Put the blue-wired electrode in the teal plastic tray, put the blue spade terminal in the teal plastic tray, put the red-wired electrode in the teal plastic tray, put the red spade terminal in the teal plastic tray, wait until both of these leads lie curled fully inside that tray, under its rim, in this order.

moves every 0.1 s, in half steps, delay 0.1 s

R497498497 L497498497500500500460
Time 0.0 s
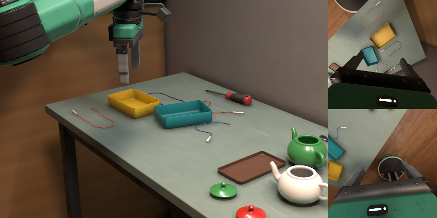C521 R477600566500600500484500401110e433552485 L475591675499600499516501599110e402575716

L505506491500494500460
L516518478500486500460
R498498499 L532536459501476498460
L547554440501464498470
L559566427500456500500
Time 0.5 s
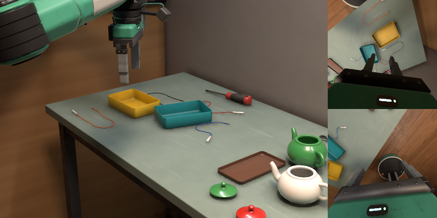C521 R477600566499600500484500401110e433552485 L480597670500600499504501600034e405575714

L565572420500452500500
L568576417501450498500
L568578417501448498500e572510449
L568576419499448498500e571510445
L568576419499448498500e573512437
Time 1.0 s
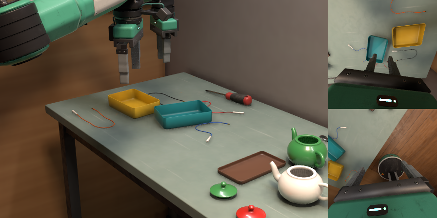C521 R477600566499600500484500401110e433552485 L498617649499600500460500591034e422577704

L568576417501448498500
L570576415501448498500
L570574417501448496500
L568574419499448496500
L565568420499452498500
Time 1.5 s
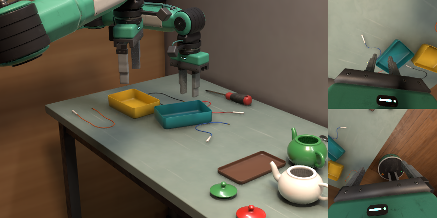C521 R477600566499600500484500401110e433552485 L518640626500600500420500559034e443584681

L562562425501454498500
L552548437501462498500e544518414
L535532456501474498500e530510436
L519514474501486498500e515508460
hold
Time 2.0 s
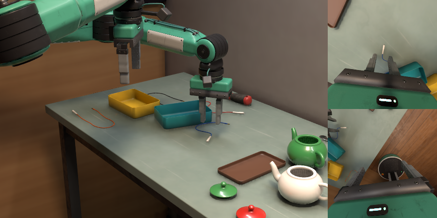C521 R477600566499600500484500401110e433552485 L530652612499600501406499534034e453589663

L501498498499498498500
hold
L498496499500500500488
L494508498
L490526497
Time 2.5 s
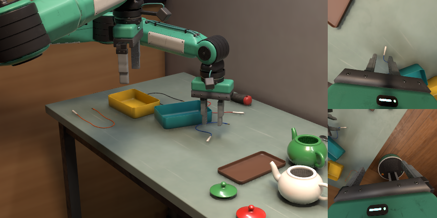C521 R477600566499600500484500401110e433552485 L531652612500600500406500533024e453589663

L488546497500498500500
L490558497
L494554498
L496540499
L497520497
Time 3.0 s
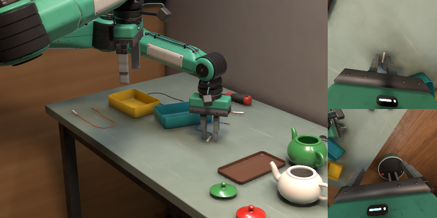C521 R477600566499600500484500401110e433552485 L529664612500600500405500532022e453595663

L497518497501500498478
hold
hold
L502518499
hold
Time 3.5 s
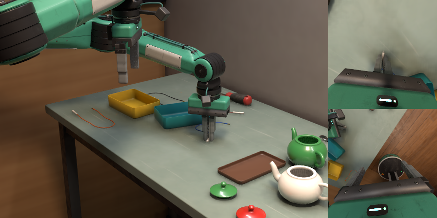C521 R477600566500600500484500401110e433552485 L528664612500600500405500532005e452596663

hold
hold
L503498497
L503476497
L499442498501502498500e503468503
L488418505500510500500
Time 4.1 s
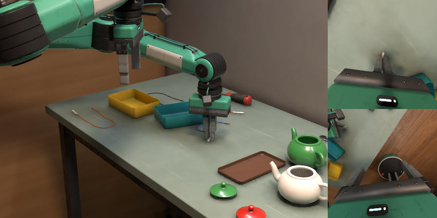C521 R478600566499600500484500401110e433552485 L529663612500600500405500532005e453595663

R490494497 L473428517500536500500
L461458529502562501500
L457484536501574502500
L457494536501576502500e478496542
R499500498 L457498536501576502500e476494541
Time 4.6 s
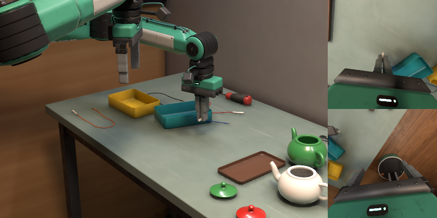C521 R477600566500600500484500401110e433552485 L522650618500600500429500570005e447588676

L457496536502576501500e472496544
L460496539500578500500e470500544
R496498499 L462498541499578502500e473498538
L466498543501576502500
L468498543502576501500
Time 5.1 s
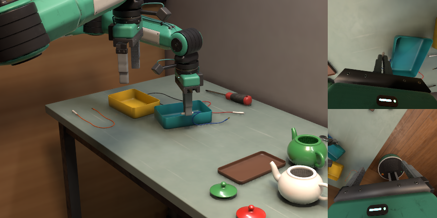C521 R477600566500600500484500401110e433552485 L512650629500600500491500600005e438587688

L469496546502576501500
L470498548501578502500
L472496548501576502500
L476496550502576501500e469494531
L477498548500574500500
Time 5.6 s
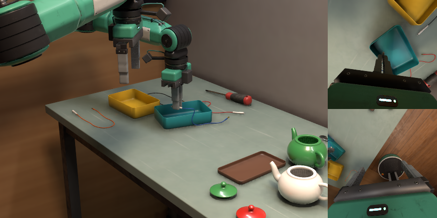C521 R477600566499600500484500401110e433552485 L505649640500600500551500586005e431588696

L478500544500568500500
L480508534502554501500
L488514522502536501500
L493512511502518501500
hold
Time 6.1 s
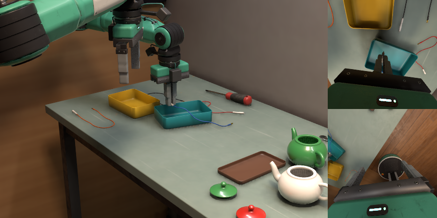C521 R477600566500600500484500401110e433552485 L501651650500600500588500548005e424587702

hold
hold
hold
L499496498
L497494497
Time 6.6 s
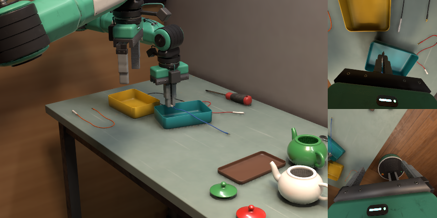C521 R477600566499600500484500401110e433552485 L500652651500600501589500546005e424588703

hold
hold
hold
hold
hold
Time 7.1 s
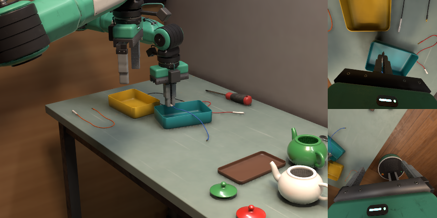C521 R477600566499600500484500401110e433552485 L500652651500600501589500546005e424588703

hold
hold
L499510498
L499524498
L498536499
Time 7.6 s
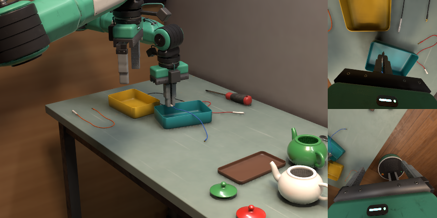C521 R477600566500600500484500401110e433552485 L500653651500600501589500546005e424588702

L498538499
L496532499
L497522497498500499514
L498510499500500500509
L498502499
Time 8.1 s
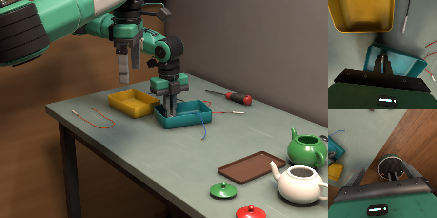C521 R477600566499600500484500401110e433552485 L500661651500600500589500546017e424591702

hold
hold
hold
hold
hold
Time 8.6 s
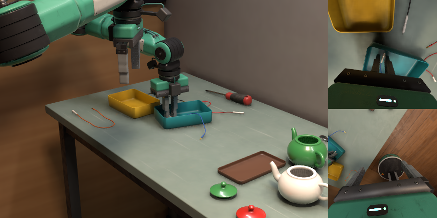C521 R477600566499600500484500401110e433552485 L500662651500600501589500546014e424591702

hold
hold
hold
hold
hold
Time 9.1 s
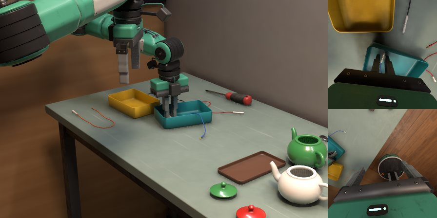C521 R477600566499600500484500401110e433552485 L500662651500600501589500546014e424591702

hold
hold
L499472498e502486499
L499448498
L496436499
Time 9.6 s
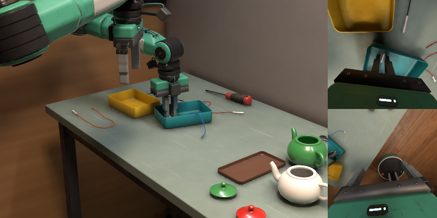C521 R477600566499600500484500401110e433552485 L501659651500600500589500546014e424589702

L497444495500504500500
L513454475500524500500
L528466450500548500536
L542482429500566500500
L550496414502578501500e566498433
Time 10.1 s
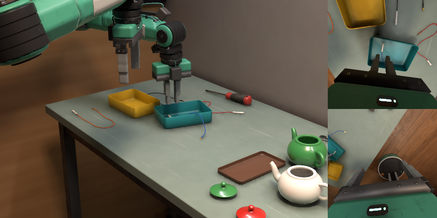C521 R477600566499600500484500401110e433552485 L504647644500600500597500524039e431587697

L554506409502582501500e571502420
L554506407500582500500e569506415
L551508412500578500500e560504417
L547506419501572498500
L535502439501556498500
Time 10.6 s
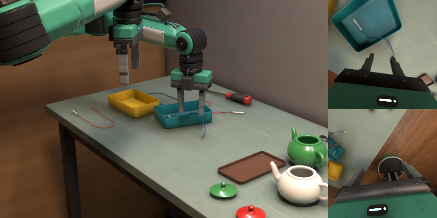C521 R477600566499600500484500401110e433552485 L519649621499600500589501454050e447587676

L522500458501538498500
L510500480501518498500
hold
hold
L498496499500500500500
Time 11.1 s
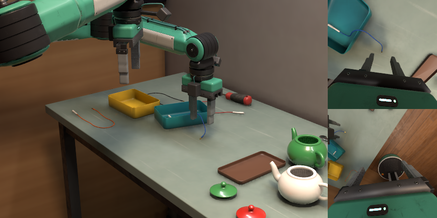C521 R477600566500600500484500401110e433552485 L523650614500600500575500434050e450587671

hold
hold
L496516501500500500472
L495534503
L495552503
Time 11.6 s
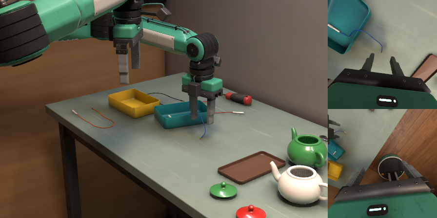C521 R477600566500600500484500401110e433552485 L523652614500600500575500434027e450589671

L498554501
L498546499
L499530498
L497514497
hold
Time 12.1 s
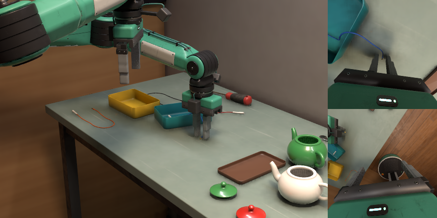C521 R477600566499600500484500401110e433552485 L523663615500600500575500434022e450594670

hold
L498498499500500500478
hold
hold
hold
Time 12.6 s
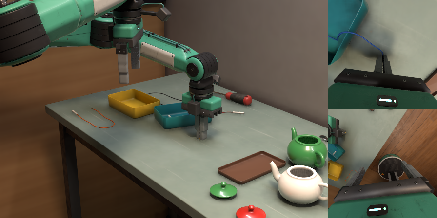C521 R477600566500600500484500401110e433552485 L523664615500600500575500434003e450594670

hold
hold
L498480499
L496458499e502480499
L493436504501504498500e500466506
L486426513500512500500
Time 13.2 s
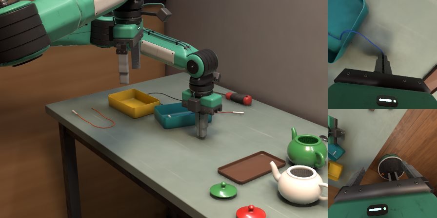C521 R477600566499600500484500401110e433552485 L523659615500600500575500434003e449590671

L469442537500534500500
L452468564502558501500
L441488579502570501500
L439494581501572502500
L442498576499570502500
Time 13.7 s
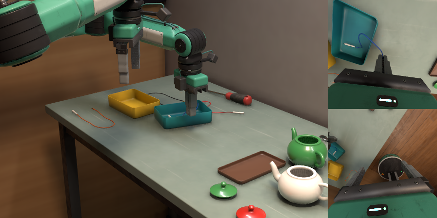C521 R477600566499600500484500401110e433552485 L513649629501600500541500409003e438587688

L449500567499562502500e452496553
L462508548501544502500
L478514527502528501500
L489514511
hold
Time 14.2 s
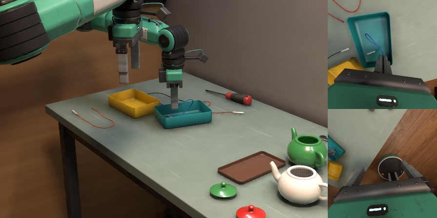C521 R477600566500600500484500401110e433552485 L503651642500600500500500400003e429587698

L496498499500500500500
hold
hold
hold
hold
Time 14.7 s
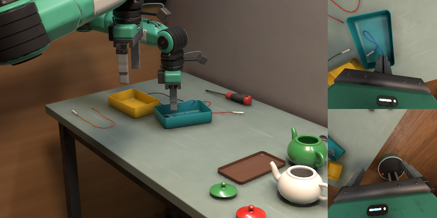C521 R477600566499600500484500401110e433551485 L503652643500600500499500400003e429587698

hold
hold
hold
hold
hold
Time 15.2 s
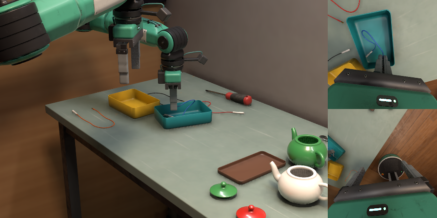C521 R477600566499600500484500401110e433551485 L503652643500600500499500400003e429587698

hold
L499520498
L499540498
L496548499
L496538499500500500514
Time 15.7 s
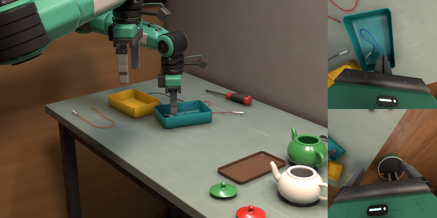C521 R477600566499600500484500401110e433551485 L503657642500600500499500400003e430590697

L498522499500500500511
hold
hold
L497496497
hold
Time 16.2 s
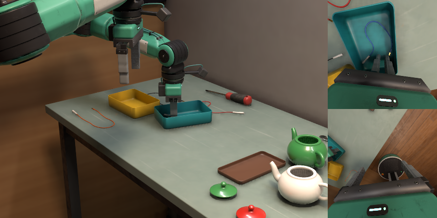C521 R477600566499600500484500401110e433551485 L503662643500600500499500400014e430591697

hold
hold
hold
hold
hold
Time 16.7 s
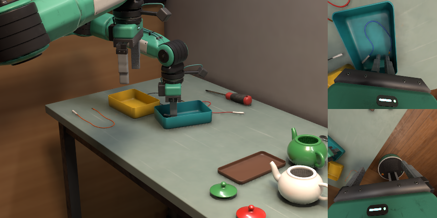C521 R477600566499600500484500401110e433551485 L503662642500600500499500400014e430591697

hold
hold
hold
L498474499
L498452499
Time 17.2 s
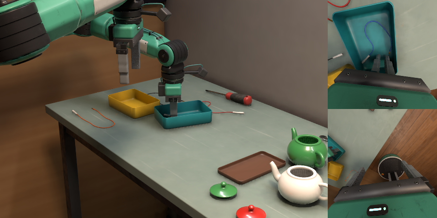C521 R477600566499600500484500401110e433552485 L503661642500600500499500400014e430591697

L499440498
L499444498500496500500e505478497
L510456503500476500500
L523470508501454498520
L534482513500436500500
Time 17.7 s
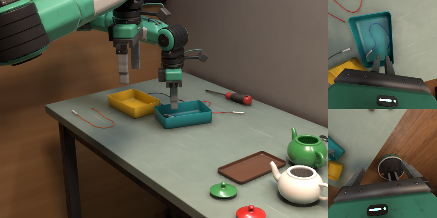C521 R477600566499600500484500401110e433552485 L505649643500600500511500401014e430586697

L541486515500426500500
L548492515501422498500e526496474
L548496515501420498500e529496469
L547498517501420498500e529500469
L549500519499420498500
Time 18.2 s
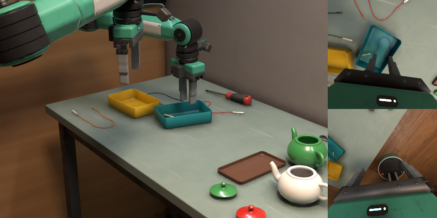C521 R477600566499600500484500401110e433552485 L517647647500600500571500430034e436585691

L549502519501420498500
L549498517501420498500
L548502515501420498500
L547502517501420498500e531502454
L549500517501420498500e533500449
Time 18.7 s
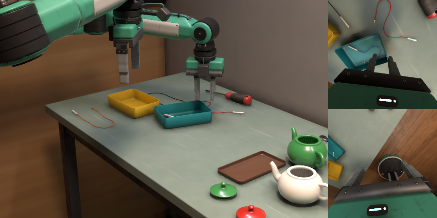C521 R477600566500600500484500401110e433552485 L530648652500600500600500495034e443587682

L549500517501420498500e537502442
L547502517501420498500e538510436
L547498517499420498500e535506431
L547498517498420491500
L548498515500422484500
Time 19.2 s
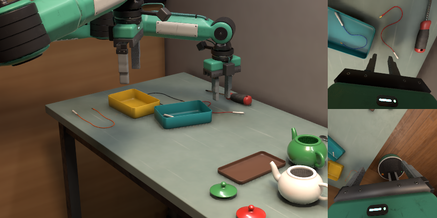C521 R477600566500600500484500401110e433551485 L544649657500600499577500563034e451587668

L543500516500426477500
L540498515499434475500
L528496512497450479500
L517496505497466487500
L508496502500482494500
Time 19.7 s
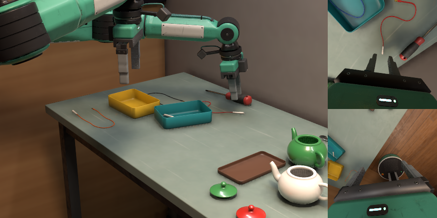C521 R477600566499600500484500401110e433551485 L554649661516599503532492594034e452589666

hold
L497496497501500498500
hold
hold
hold
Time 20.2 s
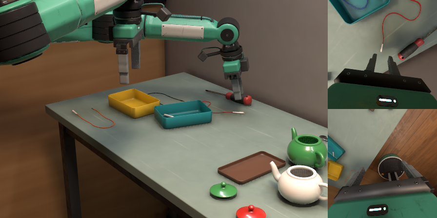C521 R477600566499600500484500401110e433551485 L556649662519598504524492597034e452589666

hold
hold
L494496498
hold
L494496498
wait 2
L496516501500500500488
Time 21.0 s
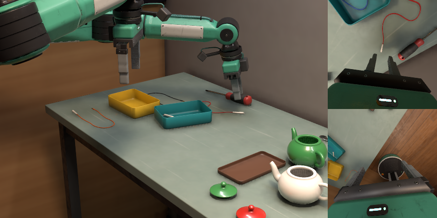C521 R477600566499600500484500401110e433551485 L555649662519598504525492597034e452589666

L496534501501502498500
L496550501e503522488
L496554499501500496500
L496542499501500496500
L494528498
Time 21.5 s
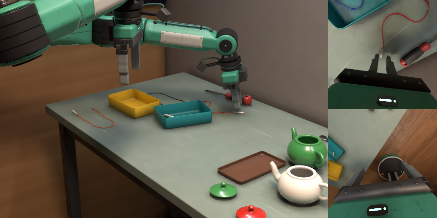C521 R477600566499600500484500401110e433552485 L555659662520598504525491596022e451593666

L496512499501500498500
hold
hold
L494498498500500500478
hold
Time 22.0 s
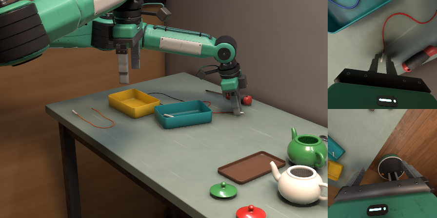C521 R477600566499600500484500401110e433552485 L555663662521598504525490596022e451595667

hold
hold
hold
hold
L496498499
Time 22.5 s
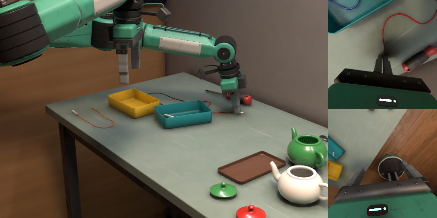C521 R477600566499600500484500401110e433552485 L555663662521598504525490596004e451595667

L496486499
L496466499499500502500
L491442495500506506500
L480424490501518513500
L463432484502540523500
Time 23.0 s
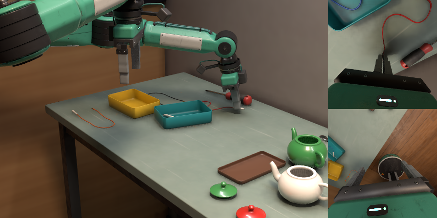C521 R477600566499600500484500401110e433552485 L554655662518598504529491595004e451590668

L444464479502562532500
L433490473500576529500e497494503
L430498475502582517500e478494542
L428498474500582506500e464494563
L426498474499582502500
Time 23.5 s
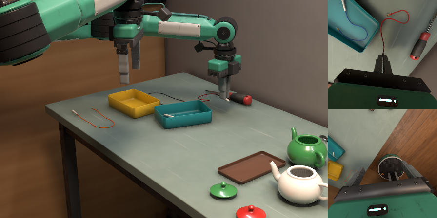C521 R477600566499600500484500401110e433552485 L540649656500600501579499561004e447587676

L429496472500582500500
L429498472500582500500
L429498471499584502500
L429500471499584502500e474496534
L431500473499582502500
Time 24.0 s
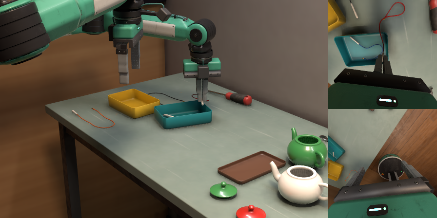C521 R477600566499600500484500401110e433551485 L524648650501600500600499499004e438587688

L433498473500578500500
L442504478500566500500
L457514484501548502500
L476516489501528502500
L489508493
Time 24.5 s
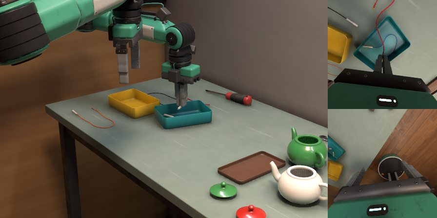C521 R477600566500600500484500401110e433552485 L508650644500600500579500438004e431587696

hold
hold
hold
hold
L498498499
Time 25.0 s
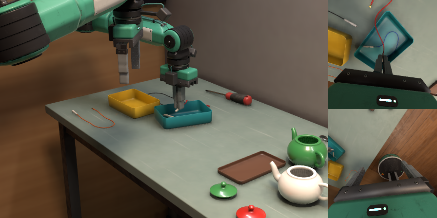C521 R477600566499600500484500401110e433552485 L507651644500600500577500437004e431588696

L500498500
hold
hold
hold
L498510499
L498524499
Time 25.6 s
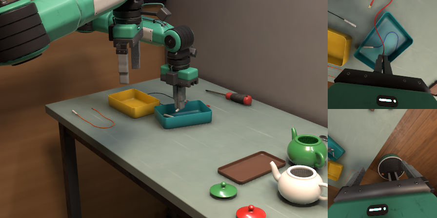C521 R477600566499600500484500401110e433552485 L508651644500600500577500437004e431588696

L500536500
L502538501
L499532502e506510493
L498522499499500498514e505502495
L496510499499500498510e505502495
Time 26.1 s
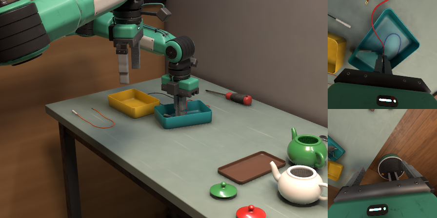C521 R477600566499600500484500401110e433552485 L508661645500600501577501437006e432590695

hold
hold
hold
hold
hold
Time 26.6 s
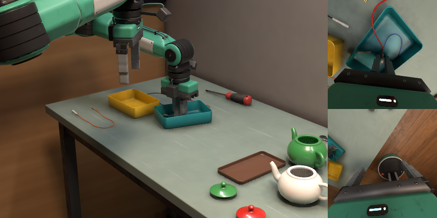C521 R477600566500600500484500401110e433551485 L508662645500600500577500437014e431591696

hold
hold
hold
hold
hold
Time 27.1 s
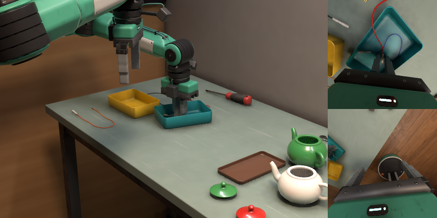C521 R477600566499600500484500401110e433551485 L508662645500600500577500437014e431591696

hold
hold
hold
hold
hold
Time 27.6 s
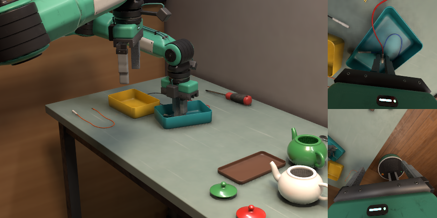C521 R477600566499600500484500401110e433551485 L508662645500600500577500437014e431591696

hold
hold
hold
hold
hold
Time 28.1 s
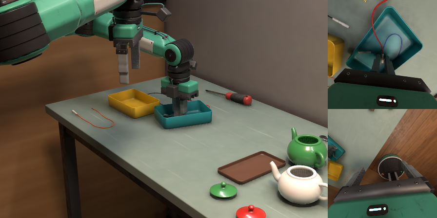C521 R477600566499600500484500401110e433551485 L508662645500600500577500437014e431591696

hold
hold
hold
hold
hold
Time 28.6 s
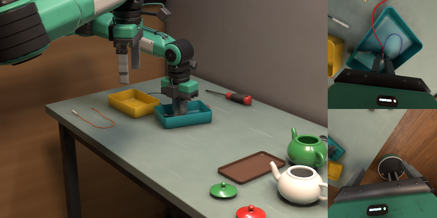C521 R477600566499600500484500401110e433551485 L508662645500600500577500437014e431591696

hold
hold
hold
hold
hold
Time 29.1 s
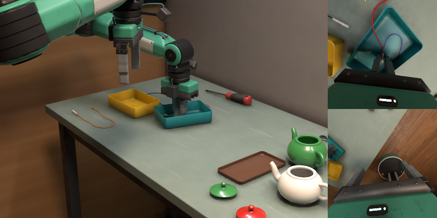C521 R477600566499600500484500401110e433551485 L508662645500600500577500437014e431591696

hold
hold
L499472498
L499448498
L499436498
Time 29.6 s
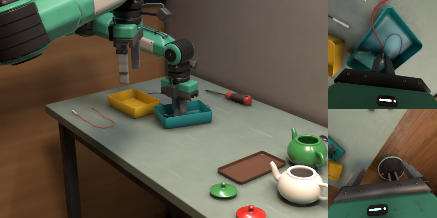C521 R477600566499600500484500401110e433551485 L508660645500600500577500437014e431590696

L497442503502502501500
L505454528502514501500
L516466556500526500536
L524486587499538502500
L530500605499544502500
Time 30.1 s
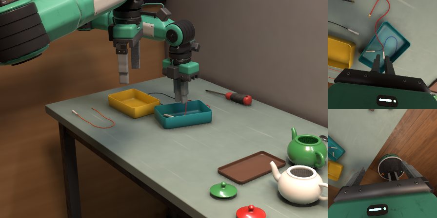C521 R477600566499600500484500401110e433551485 L510647650500600500571500430022e430586698

L530508605502544501500e495500505
L526508594502540499500e498498501
L518506571502532499500
L512502549500520500500
L504500524500510500500
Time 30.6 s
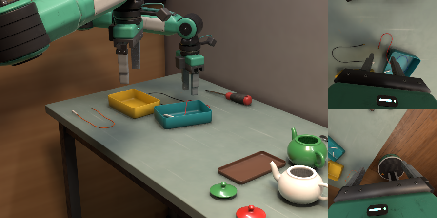C521 R477600566499600500484500401110e433552485 L517649675500600500542500409050e427586700

hold
hold
hold
L499514504501500498472
L500532508
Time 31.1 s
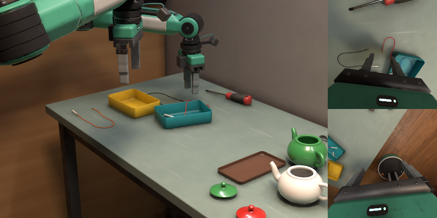C521 R477600566499600500484500401110e433552485 L518650679500600500538500407049e427587700

L498550508
L499554502
L499548498
L499530498
L497512497
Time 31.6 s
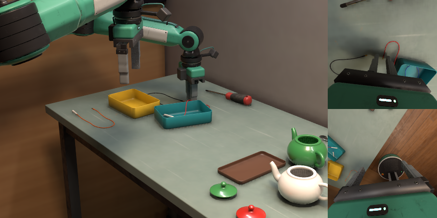C521 R477600566499600500484500401110e433552485 L518662680500600500538500407022e428591699

hold
L496498499
L498498499500500500478
hold
hold
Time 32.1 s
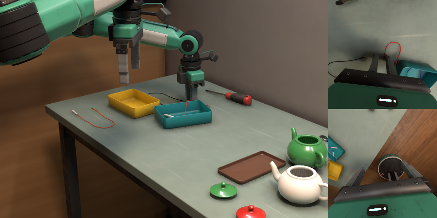C521 R477600566500600500484500401110e433552485 L518664680501600500538500407021e428592699

hold
hold
hold
L497478497
L497458497
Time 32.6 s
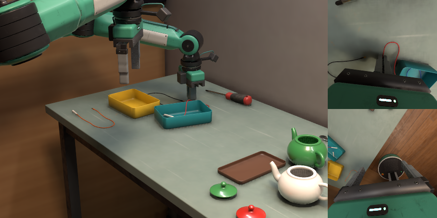C521 R477600566499600500484500401110e433552485 L518664680500600500538500407003e428592699

L497436495500502500500e504474499
L497422487500504500500
L496420462502512501500
L493430434501518502500
L493458411499526502500
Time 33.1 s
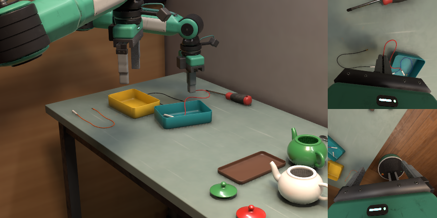C521 R477600566499600500484500401110e433552485 L518647675501600500532500405003e428585699

L493484403500528500500
L492514407500528500500e528504472
L492532421500522500500e526506474
L494538447500516500500
L495532472
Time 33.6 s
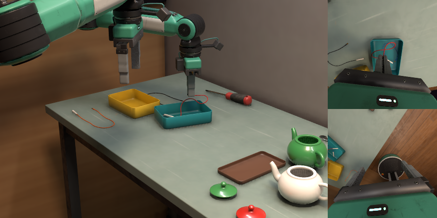C521 R477600566499600500484500401110e433552485 L517647654500600500512500401003e433585694

L497516489
hold
hold
hold
L499496498500502500500
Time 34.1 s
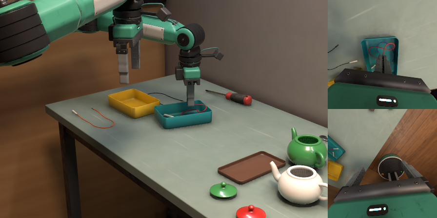C521 R477600566499600500484500401110e433552485 L516651650500600500508500400003e434587693

hold
L498498499
hold
hold
hold
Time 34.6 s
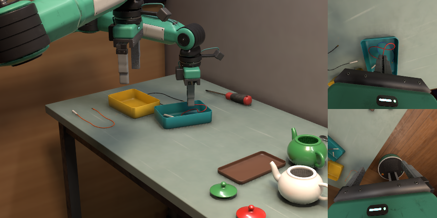C521 R477600566499600500484500401110e433552485 L517652650500600500507500400003e434587693

hold
hold
hold
hold
hold
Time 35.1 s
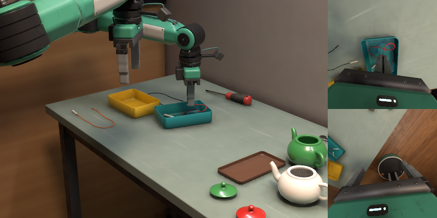C521 R477600566499600500484500401110e433552485 L517652651500600500507500400003e434587693

hold
hold
hold
hold
hold
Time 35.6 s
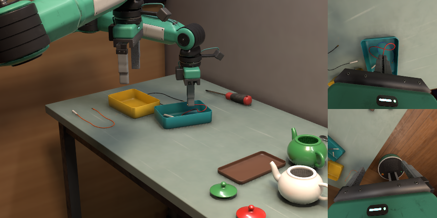C521 R477600566499600500484500401110e433552485 L517652651500600500507500400003e434587693

hold
hold
hold
hold
hold
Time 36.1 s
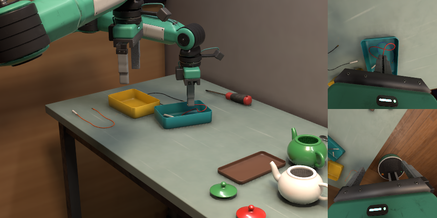C521 R477600566499600500484500401110e433552485 L517652651500600500507500400003e434587693

hold
hold
hold
hold
hold
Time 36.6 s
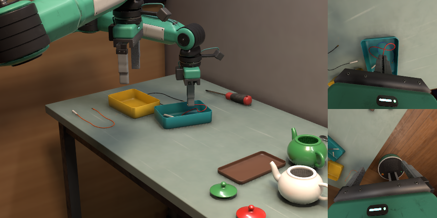C521 R477600566499600500484500401110e433552485 L517652651500600500507500400003e434587693

hold
L497518497
L495540495
L495548495
L497540497500500500514
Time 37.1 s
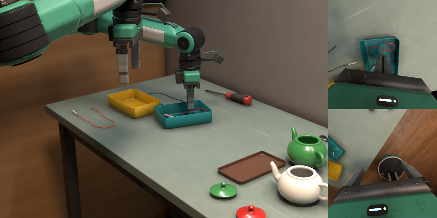C521 R477600566500600500484500401110e433552485 L516656650500600500507500400003e434589693

L497522497499500498511
hold
L496496499500500500500
L498496499
hold
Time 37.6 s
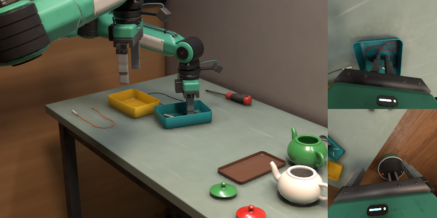C521 R477600566499600500484500401110e433552485 L516661650500600500508500400014e434591693

hold
hold
hold
L496476499
L498452499
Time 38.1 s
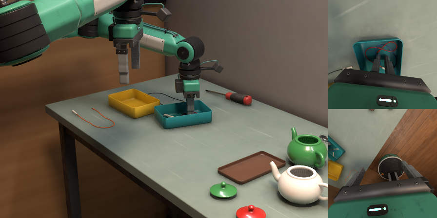C521 R477600566499600500484500401110e433552485 L516661650500600500507500400014e434591693

L499426498
L496412501e499466502
L487402511e491464510
L474406526500500500540e480464520
L455430552500500500540e458480540
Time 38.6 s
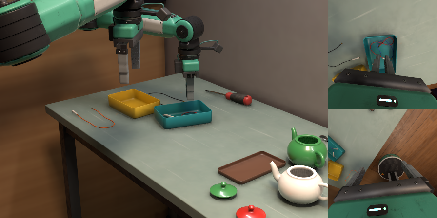C521 R477600566499600500484500401110e433552485 L515643651500600500507500400014e433584694

L438454575500500500540e440492554
L429472586500498500540e430498558
L429480586500500500528e428502553
L432480583e429502547
L436480576501500502500e431500539
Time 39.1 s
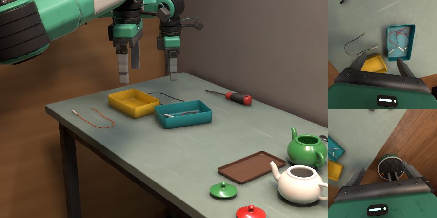C521 R477600566500600500484500401110e433552485 L501632670501600500508500400090e416581709

L451484559
L465490538
L483494518
L492496506500500500500
L498498499
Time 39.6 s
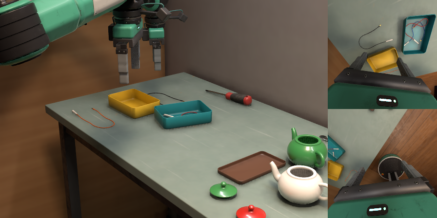C521 R477600566499600500484500401110e433552485 L490629683500600500508500400090e403582716

hold
hold
hold
hold
hold
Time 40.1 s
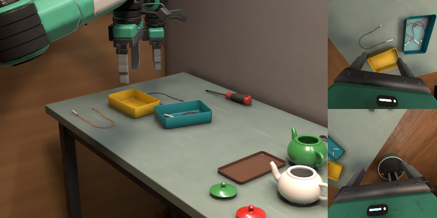C521 R477600566499600500484500401110e433552485 L490629683500600500508500400090e403582716

hold
hold
hold
hold
hold
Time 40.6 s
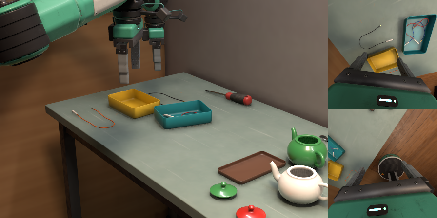C521 R477600566499600500484500401110e433552485 L490629683500600500508500400090e403582716

hold
hold
hold
hold
hold
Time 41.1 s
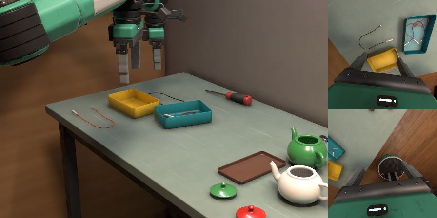C521 R477600566499600500484500401110e433552485 L490629683500600500508500400090e403582716

hold
hold
hold
hold
hold
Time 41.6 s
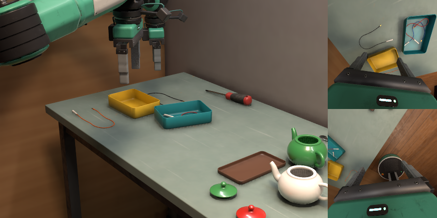C521 R477600566499600500484500401110e433552485 L490629683500600500508500400090e403582716

hold
hold
hold
hold
hold
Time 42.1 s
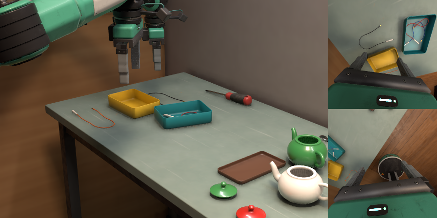C521 R477600566499600500484500401110e433552485 L490629683500600500508500400090e403582716

done
